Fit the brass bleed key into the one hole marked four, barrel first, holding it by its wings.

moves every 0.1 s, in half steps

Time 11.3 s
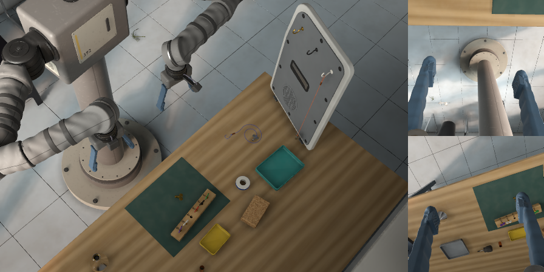C562 R445862423500600500580500560124e369818395 L495871485500600500420500440124e541809555

R500500500500500500492
R507510500500510500500
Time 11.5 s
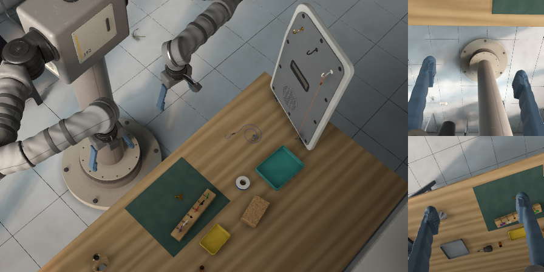C562 R445862423500600500580500560124e369818395 L495871485500600500420500440124e541809555

R520528498500524500476
R540552497500546500500
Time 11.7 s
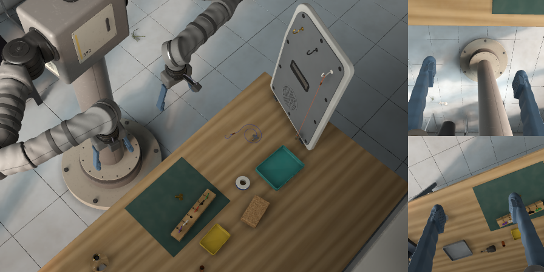C562 R447864423500600500585500553100e370819395 L495871485500600500420500440124e541809555

R558574494500566500481
R572590491500580500500
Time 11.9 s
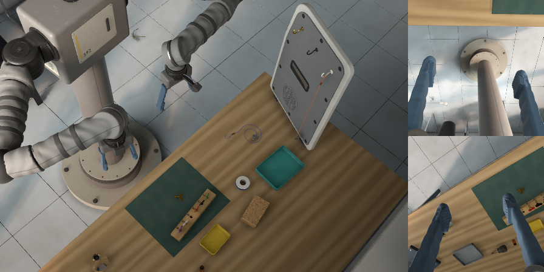C562 R452870422499600500593500536084e374823395 L495871485500600500420500440124e541809555

R579598490500588500483
R582600490498590499500e568582512
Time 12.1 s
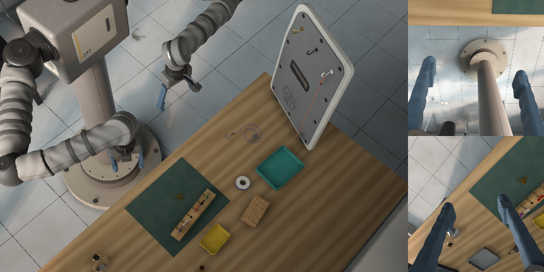C562 R458879421499600501599501511068e380828395 L495871485500600500420500440124e541809555

R584600491498592499483
R582600492498592499500
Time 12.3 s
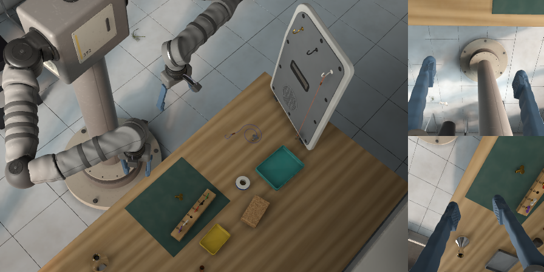C562 R465887421499600501599501484053e386835396 L495871485500600500420500440124e541809555

R584600491499592497483e563566523
R582600492498592496500e561554524
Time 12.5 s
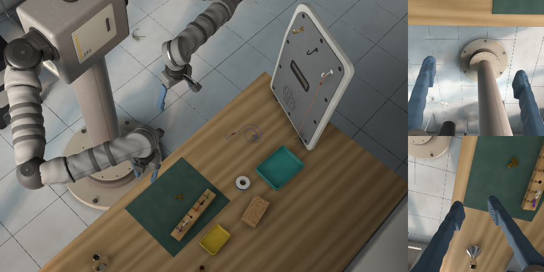C562 R472895420499600501591501459037e392841398 L495871485500600500420500440124e541809555

R581600491497592498496e561546526
R579602490498592499500e563540527
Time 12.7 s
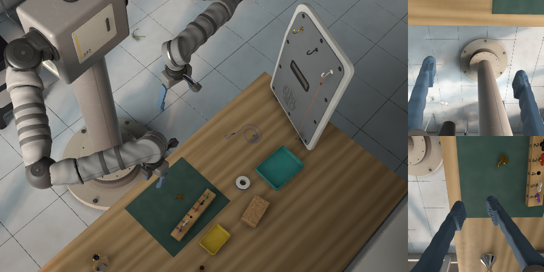C562 R479904419499600500577501436034e397845401 L495871485500600500420500440124e541809555

R577604489498592499500e561540531
R574606492498592496500e558540531
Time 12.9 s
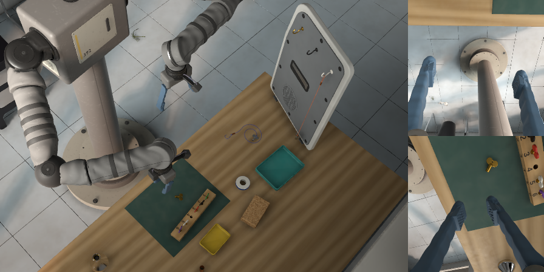C562 R485912419498600501558502418034e403848403 L495871485500600500420500440124e541809555

R568610493498592496500e556542535
R554602493498582496500e544542535
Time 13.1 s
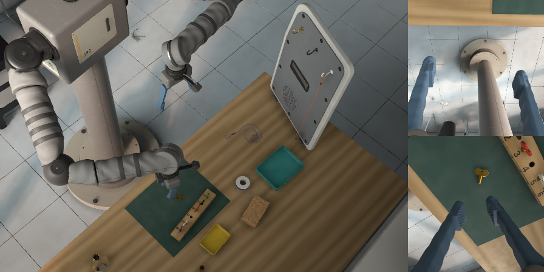C562 R491922418499600501534501406034e408852406 L495871485500600500420500440124e541809555

R536588494498568499500
R518560497498546499500
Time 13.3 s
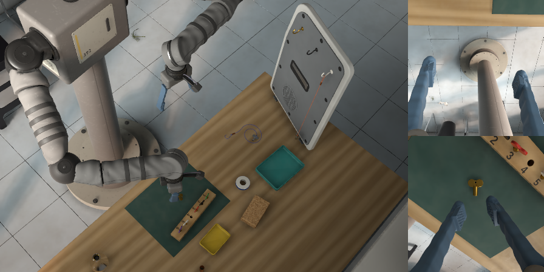C562 R494929418499600501516501401034e411855409 L495871485500600500420500440124e541809555

R508532498
R503512499499510497500
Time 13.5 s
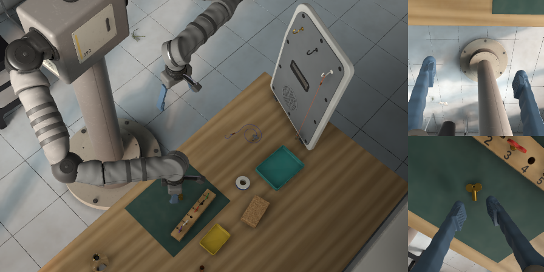C562 R494931418499600500509500400034e412857410 L495871485500600500420500440124e541809555

hold
hold
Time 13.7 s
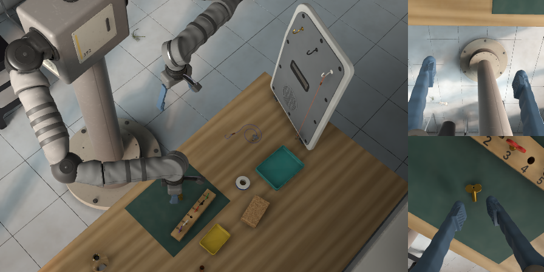C562 R494931418500600500509500400034e412858410 L495871485500600500420500440124e541809555

hold
R499512502498508499483e498500499
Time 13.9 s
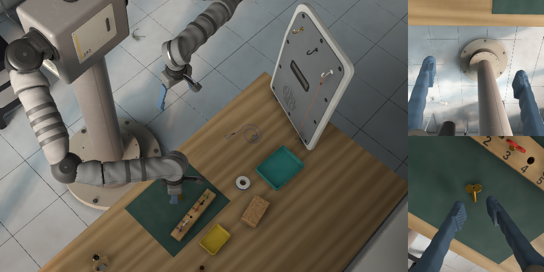C562 R494931418500600500508500400034e412858410 L495871485500600500420500440124e541809555

R496522502498516499500e498500499
R496530502500516500500e499504502
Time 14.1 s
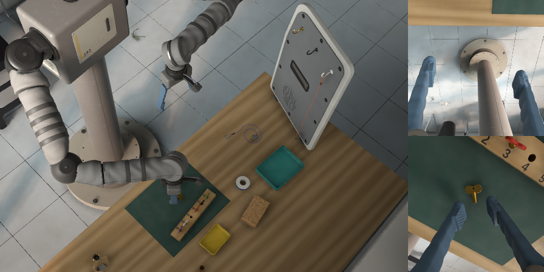C562 R494934418500600500503500400034e412858410 L495871485500600500420500440124e541809555

R497530501
R499526502
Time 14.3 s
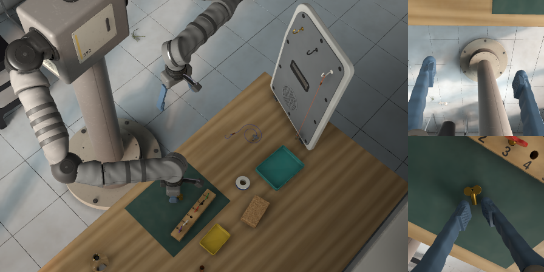C562 R494936418500600500501500400017e412858411 L495871485500600500420500440124e541809555

R499522502
R499514502
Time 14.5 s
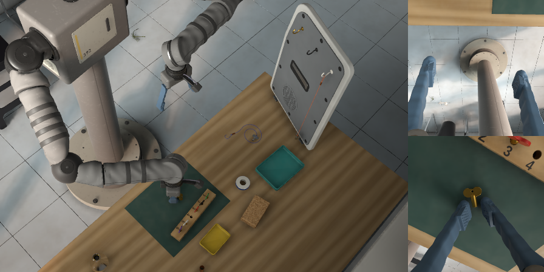C562 R494937418500600500500500400017e412859411 L495871485500600500420500440124e541809555

hold
hold
R500508500500500500491
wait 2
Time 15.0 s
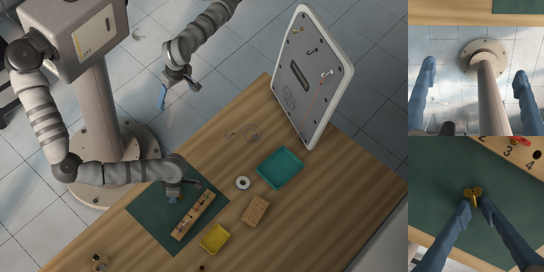C562 R494937418500600500500500400017e412859411 L495871485500600500420500440124e541809555

hold
hold
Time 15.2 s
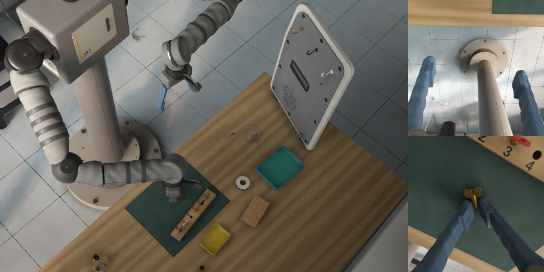C562 R494938418500600500500500400008e412859411 L495871485500600500420500440124e541809555

R499506502500500500497
hold
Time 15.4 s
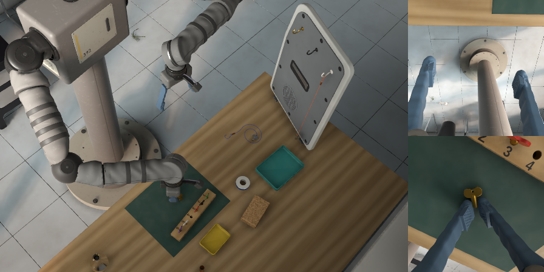C562 R494938418500600500500500400007e412859411 L495871485500600500420500440124e541809555

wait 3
R499498502 L505510480493498503488
R499490502502496497500 L512522458484494507463
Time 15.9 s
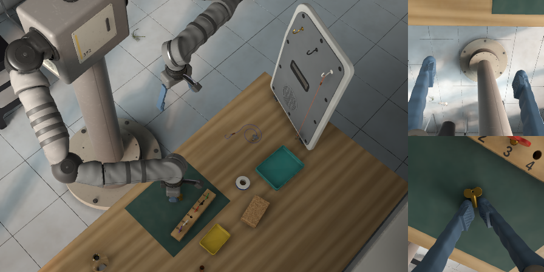C562 R494938418500600500500500400007e412859411 L495871485500600499420499440124e541809555

R502474504513486487500 L521540428471488513500
R504460505524476473500 L529550405462484519460
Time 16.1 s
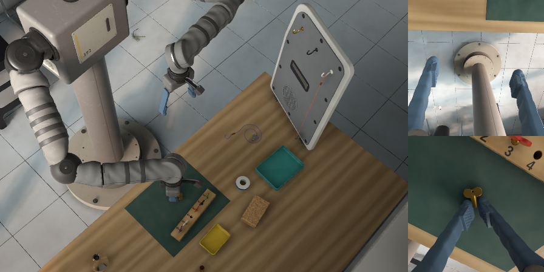C562 R494936419502600502503502400007e410859410 L497874480497600493422493438103e541813556

R506452506530468462500 L536556388456482522460
R509448508534464457500 L541556382455482524460
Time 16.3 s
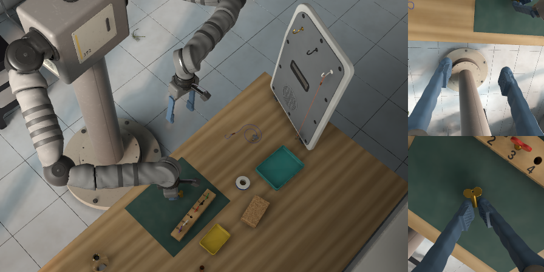C562 R494932419511599511512510401007e404860408 L499879471491598481426481436066e542821558

R511446509532462452500 L542556383453482523471
R513446510532464449500 L542558383454482525474
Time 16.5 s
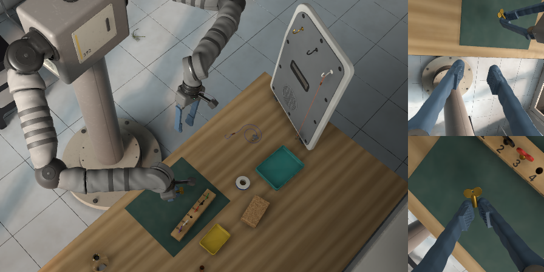C562 R495928420522595522524517404007e398861407 L503883461486594468431468435037e542830559

R512448515528466447500 L539560381453482527500e483622513
R514448516527466446500 L536560381453484527500e472626506
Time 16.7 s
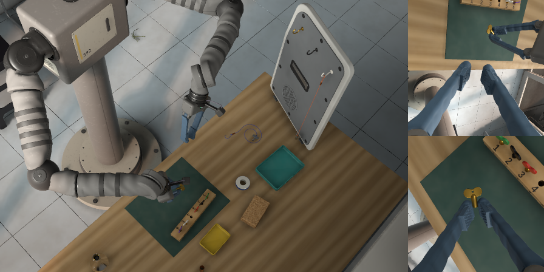C562 R496924421532589533537520409007e392863406 L506888451481588456437455437017e541839560

R516448517525468445500 L525564384454484528500
R513448513523472444500 L515568389454484528500
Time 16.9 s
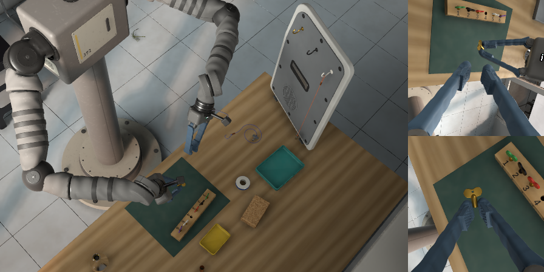C562 R498919422542580543549520415007e388865406 L509893441476580445444442441017e538849559

R510456511519478451500 L496562408461486525500
R507466507514484459500 L486552435468490520500
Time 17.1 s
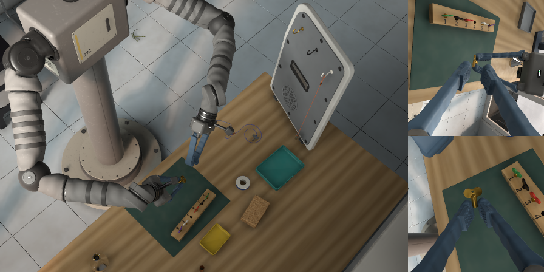C562 R499915424550570551557517420007e384868407 L509899433473571435451432446017e535858558

R504478505509490475500 L484532462
L490516482490496505500
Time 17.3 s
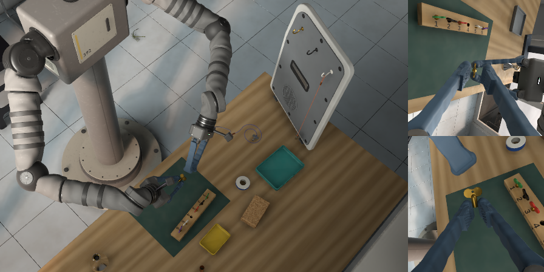C562 R499913424554564555562514423007e382869408 L508902429471565430455426450017e532864558

hold
L498502499497498501500
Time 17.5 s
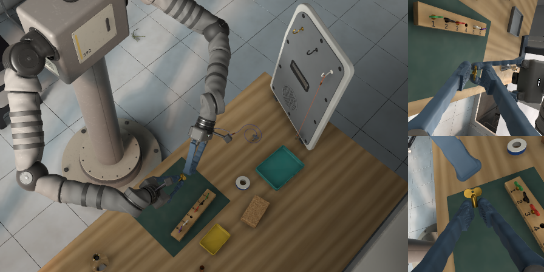C562 R499912424555562556563513423007e382870408 L507903428471564429456425451017e531865558

hold
hold
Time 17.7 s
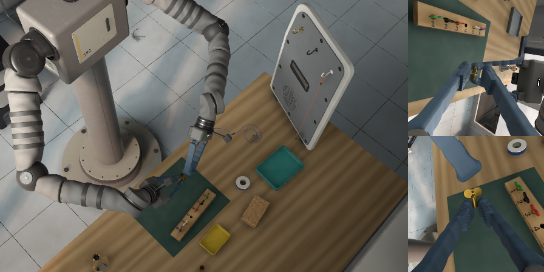C562 R499912424555562556563513423007e382870408 L507903428471563428456425451017e531865558

hold
L488512493502498501496
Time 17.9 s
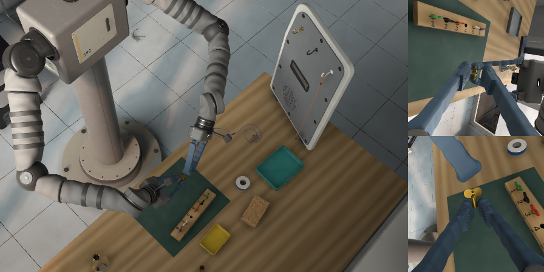C562 R499912424555562556563513423007e382870408 L507903428471563428457424451017e531866558

L476522485503498502500
L470528484
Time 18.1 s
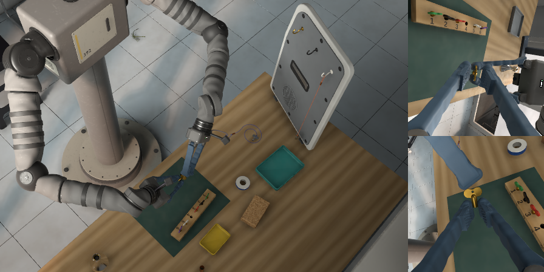C562 R499912424555562556563513423007e382870408 L505905427471564429457425450017e530866557

L478522486
L486512492
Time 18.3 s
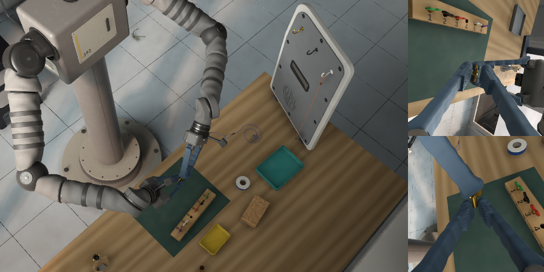C562 R499912424555562556563513423007e382870408 L503907426471564429458425450013e529867555

hold
hold
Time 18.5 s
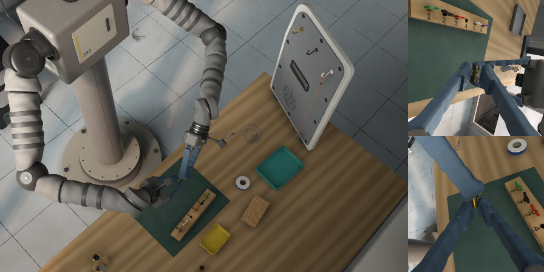C562 R499912424555562556563513423007e382870408 L503907425471564429458425449013e529868555

L500502500500500500486
hold
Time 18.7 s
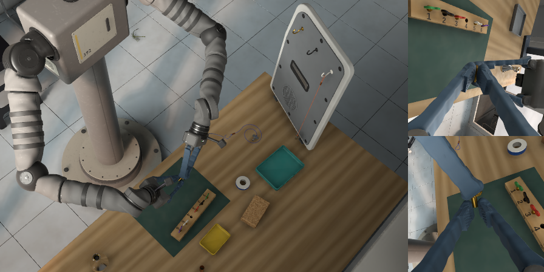C562 R499912424555562556563513423007e382870408 L503907425471564429458425450002e529868555

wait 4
R500500500500500500514
hold
hold
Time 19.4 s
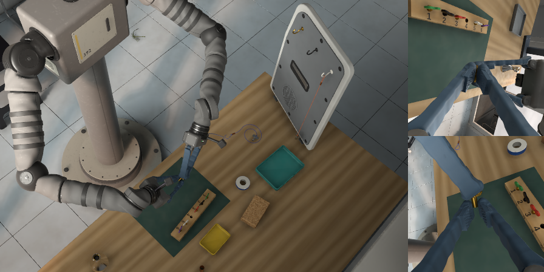C562 R499913424555562555563513423007e382870408 L503907425471564429458425449002e529868555

hold
hold
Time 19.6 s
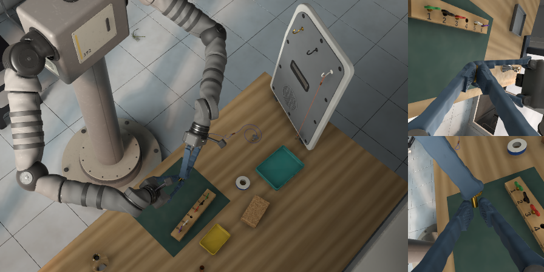C562 R499913424555562555563513423019e382870408 L503908425471564429458425449002e529868555

hold
R493496493500500500508
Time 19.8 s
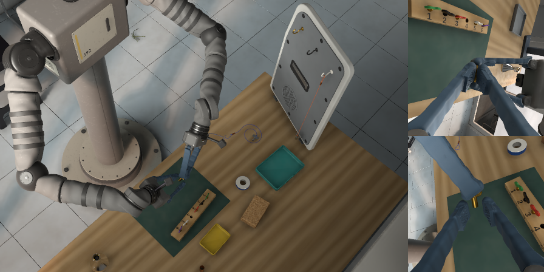C562 R499913424555562556563513423021e382870408 L503908425471564429458425449002e529868555

R482490484
R468488473497500501500 L501498494501500494500
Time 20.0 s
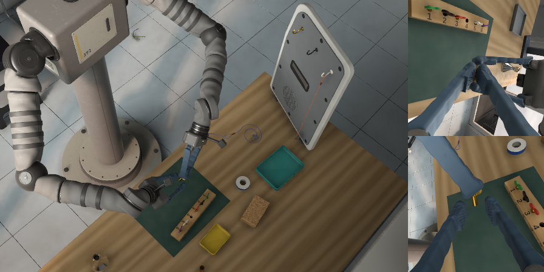C562 R498912423555562555562513423029e381869408 L503908425471564429458425449002e529868555

R458492465493500507500 L509496482505500484500
R443494455486500515500 L516496463509502470500
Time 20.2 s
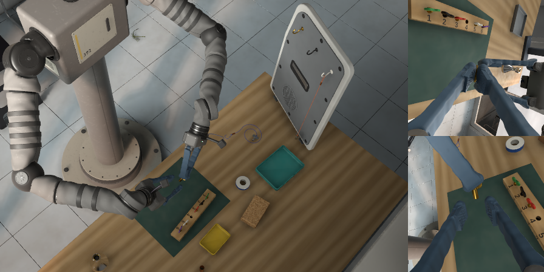C562 R495911421554564554562513423029e379868407 L503907424473565429455426449002e529867554

R425492442479500522500 L522500443516506456500
R409488431474498526500e453444473 L524506428522508445500
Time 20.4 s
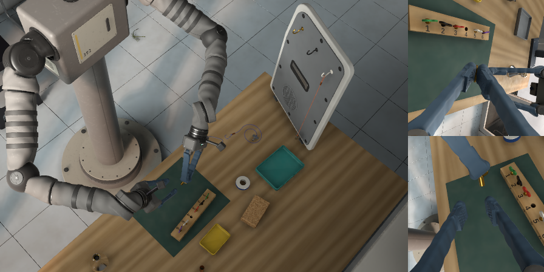C562 R490910416551569551562512422029e376864405 L505907420479570432447433447002e529863547

R398486425472498530500 L524510420526510439500
R395484423471500531500 L522518419529510438500
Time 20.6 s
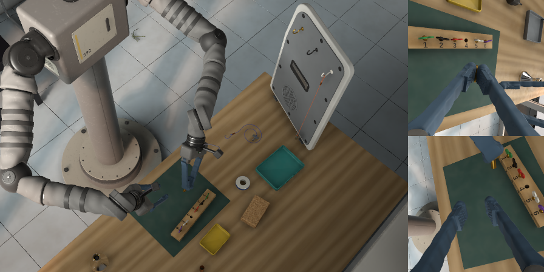C562 R481910410545577545561510421029e371859403 L507908414489578438436447445002e527856536

R395482423469500530500 L521524421531512439500
R402484430473500528500 L518536426534512441500
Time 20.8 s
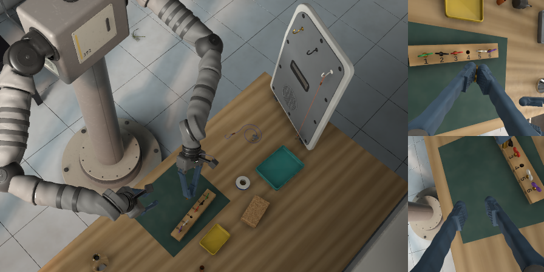C562 R473908403538584538560509420029e367853401 L508910407501584445426464443002e522849525

R420486443478500524500 L515546434536514442500
R444490461484500518500 L511550448532512452500
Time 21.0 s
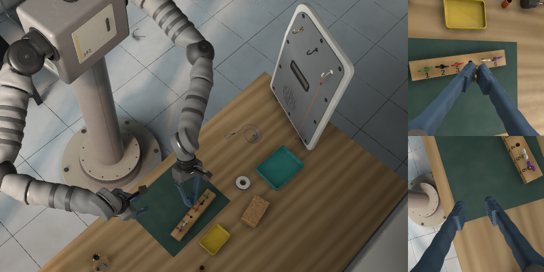C562 R465907398532589532559507420029e364849400 L510914401513588454419482444002e513844513

R472494478 L507546466521508466500
R487498490 L503542483
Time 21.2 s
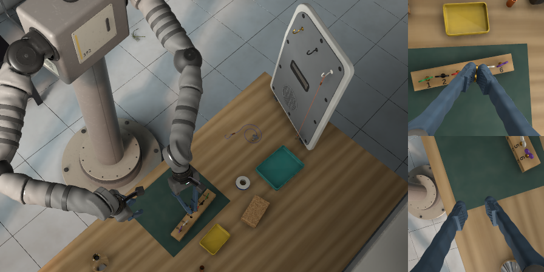C562 R462906395529592528559506419029e363847399 L511918397522589461416497446002e503843505

L501540494
L501532498501500498500
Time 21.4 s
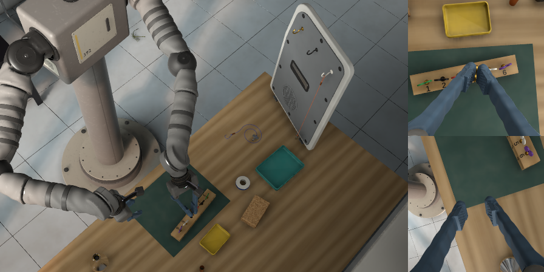C562 R461906395528592528559506420029e363847399 L511921397524589462416500446002e499845503

L498520499
L500508500
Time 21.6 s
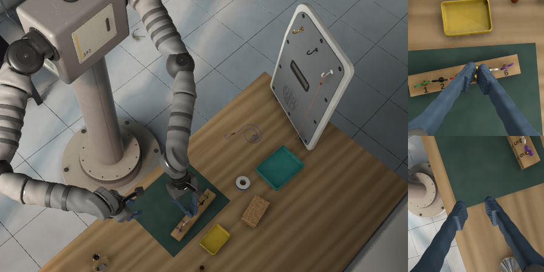C562 R461906395528592528559506420029e363847399 L511924397525589462416500446002e498846503

hold
hold
hold
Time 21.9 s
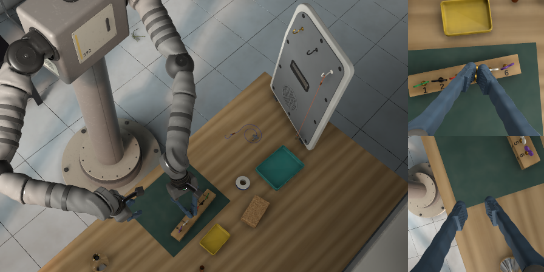C562 R461906395528592528559507420029e363847399 L511924397525589462416500446002e498846502

L499506502
L501510503
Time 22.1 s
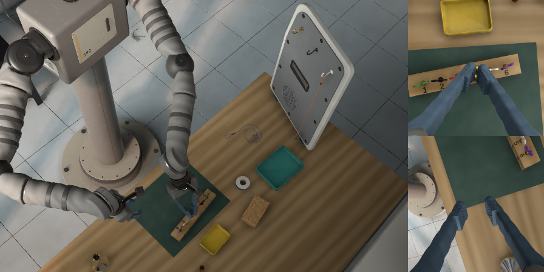C562 R461906395528592528559507420029e363847399 L511924397524589462416500446002e498846502

L501514503
L502514501
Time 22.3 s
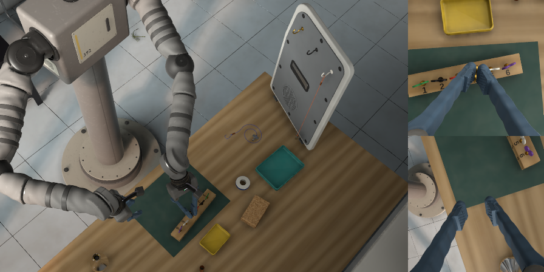C562 R461906395528592528559507420029e363847399 L511925397524589462416500446002e498847503

L500512500
L500512500
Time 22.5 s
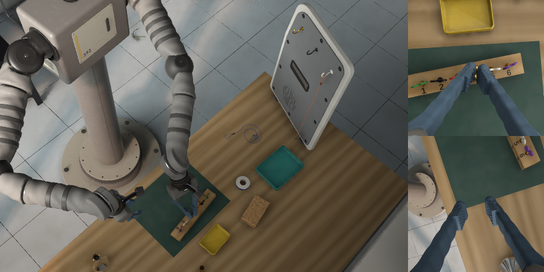C562 R461906395528592528559507420029e363847399 L511927397524589462416500446002e497847503

L500510500
L500510500
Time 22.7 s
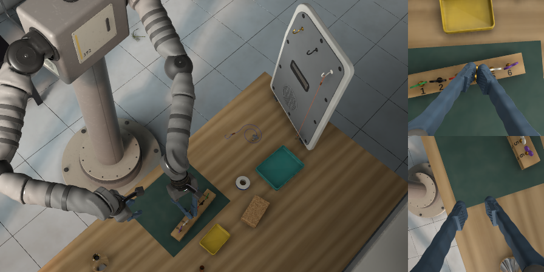C562 R461906395528592528559507420029e363847399 L511927397524589462416500446002e497848502

L499508502
L499508502
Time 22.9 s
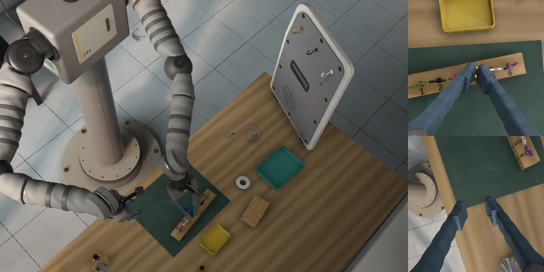C562 R461906395528592528559507420029e363847399 L511928397525589462416500446002e496848502

L499510502
L499512502
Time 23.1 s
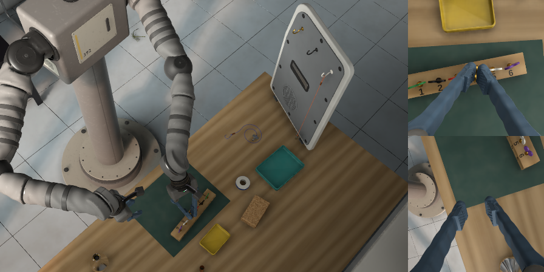C562 R461906395528592528559507420029e363847399 L511929397525589462416500446002e496849503

L500512500
L500512500
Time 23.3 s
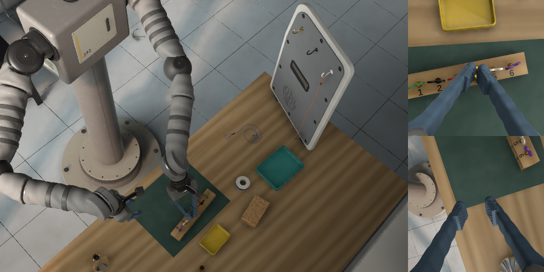C562 R461906395528592528559507420029e363847399 L511930397525589462416500446002e496849502

hold
L500504500
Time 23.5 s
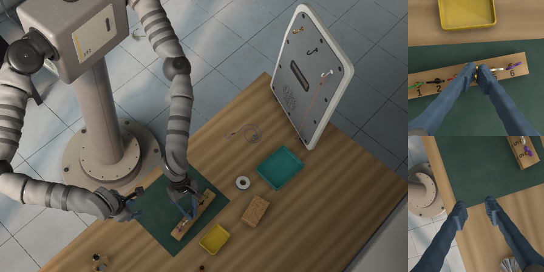C562 R461906395528592528559506420029e363847399 L511930397524589462416500446002e495850502

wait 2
L500494500500500500510
L500488500500500500506
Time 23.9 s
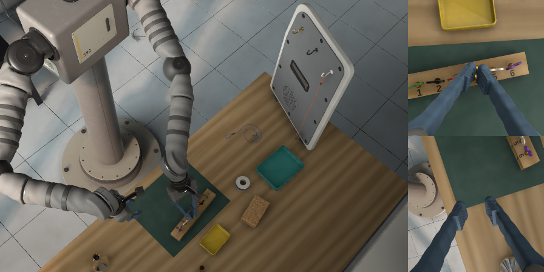C562 R461906395528592528559507420029e363847399 L511930397524589462416500446003e495850502

L500486500
hold
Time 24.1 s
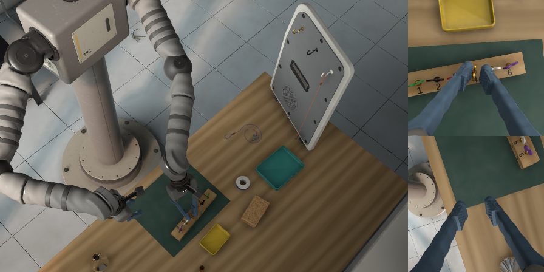C562 R461906395528592528559506420029e363847399 L511929397525589462416500446012e496849502

hold
hold
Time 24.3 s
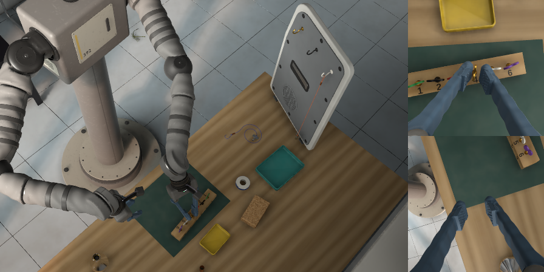C562 R461906395528592528559507420029e363847399 L511929397524589462416500446012e496849502

hold
hold
L500488500
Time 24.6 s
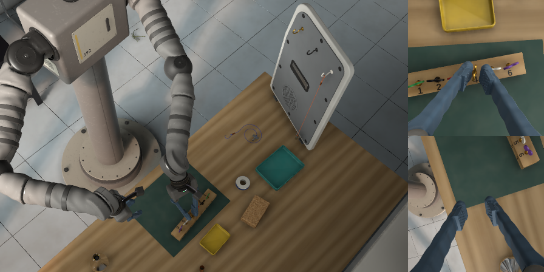C562 R461906395528592528559507420029e363847399 L511929397524589462416500446012e496849502

L500472500e512492503
L498452503
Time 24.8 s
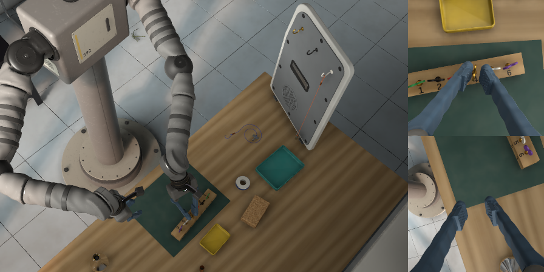C562 R461906395528592528559507420029e363847399 L511927397525589462416500446012e497848503

L493438512
L483432527
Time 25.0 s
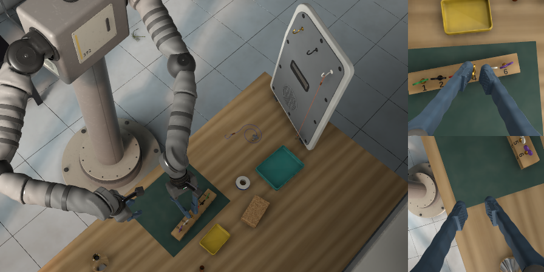C562 R461906395528592528559507420029e363847399 L510922398525589462416500446012e500846504

L474434542500500500528
L467442553
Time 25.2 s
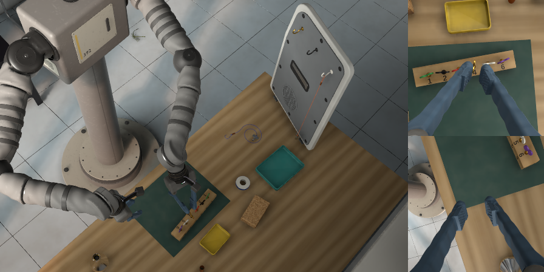C562 R461906395528592528559507420029e363847399 L508917401525589462416500446012e506842506

L467454553
L478472538
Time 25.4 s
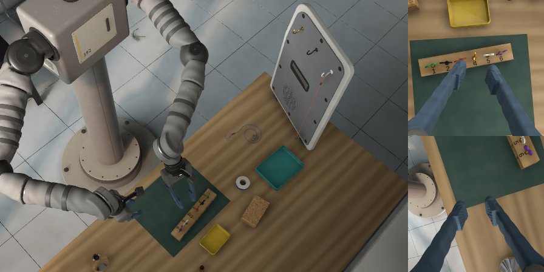C562 R461906395528592528559507420029e363847399 L506912405525589461416500446040e511839510

hold
hold
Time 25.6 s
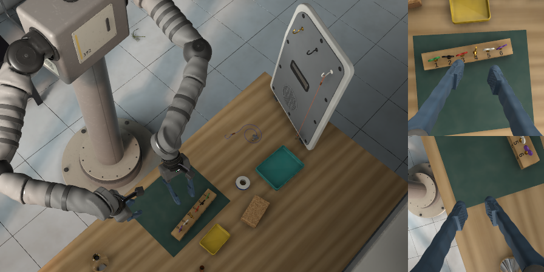C562 R461906395528592528559507420029e363847399 L504910407525589461416500446040e513837511

hold
hold
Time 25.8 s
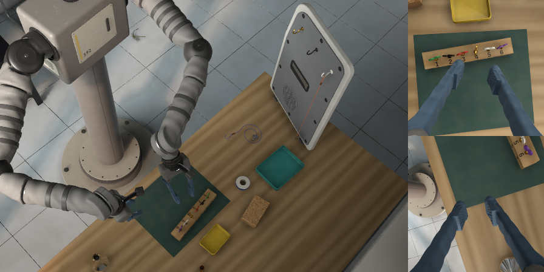C562 R461906395528592528559507420029e363847399 L504910408525589462416500446040e513837511

hold
hold
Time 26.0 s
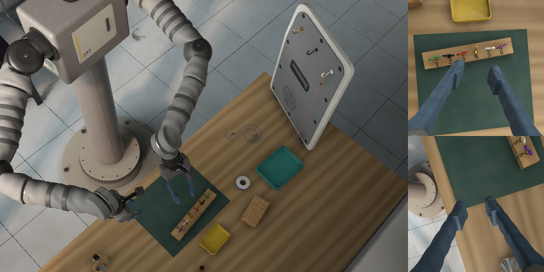C562 R461906395528592528559507420029e363847399 L504910408525589462416500446040e513837511

hold
hold
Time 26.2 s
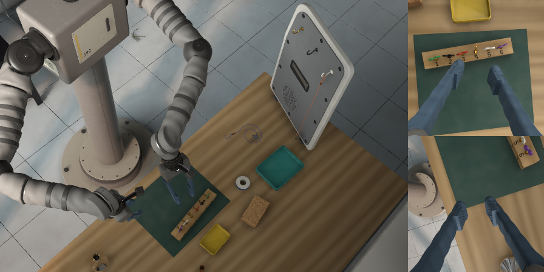C562 R461906395528592528559507420029e363847399 L504910408525589462416500446040e513837511

hold
hold
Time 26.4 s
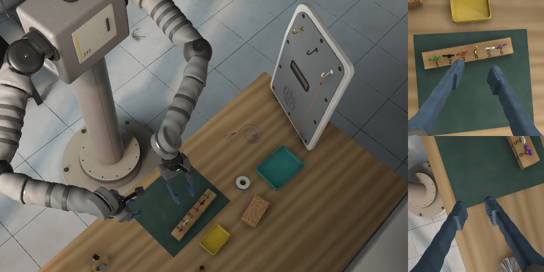C562 R461906395528592528559507420029e363847399 L504910408525589462416500446040e513837511

done
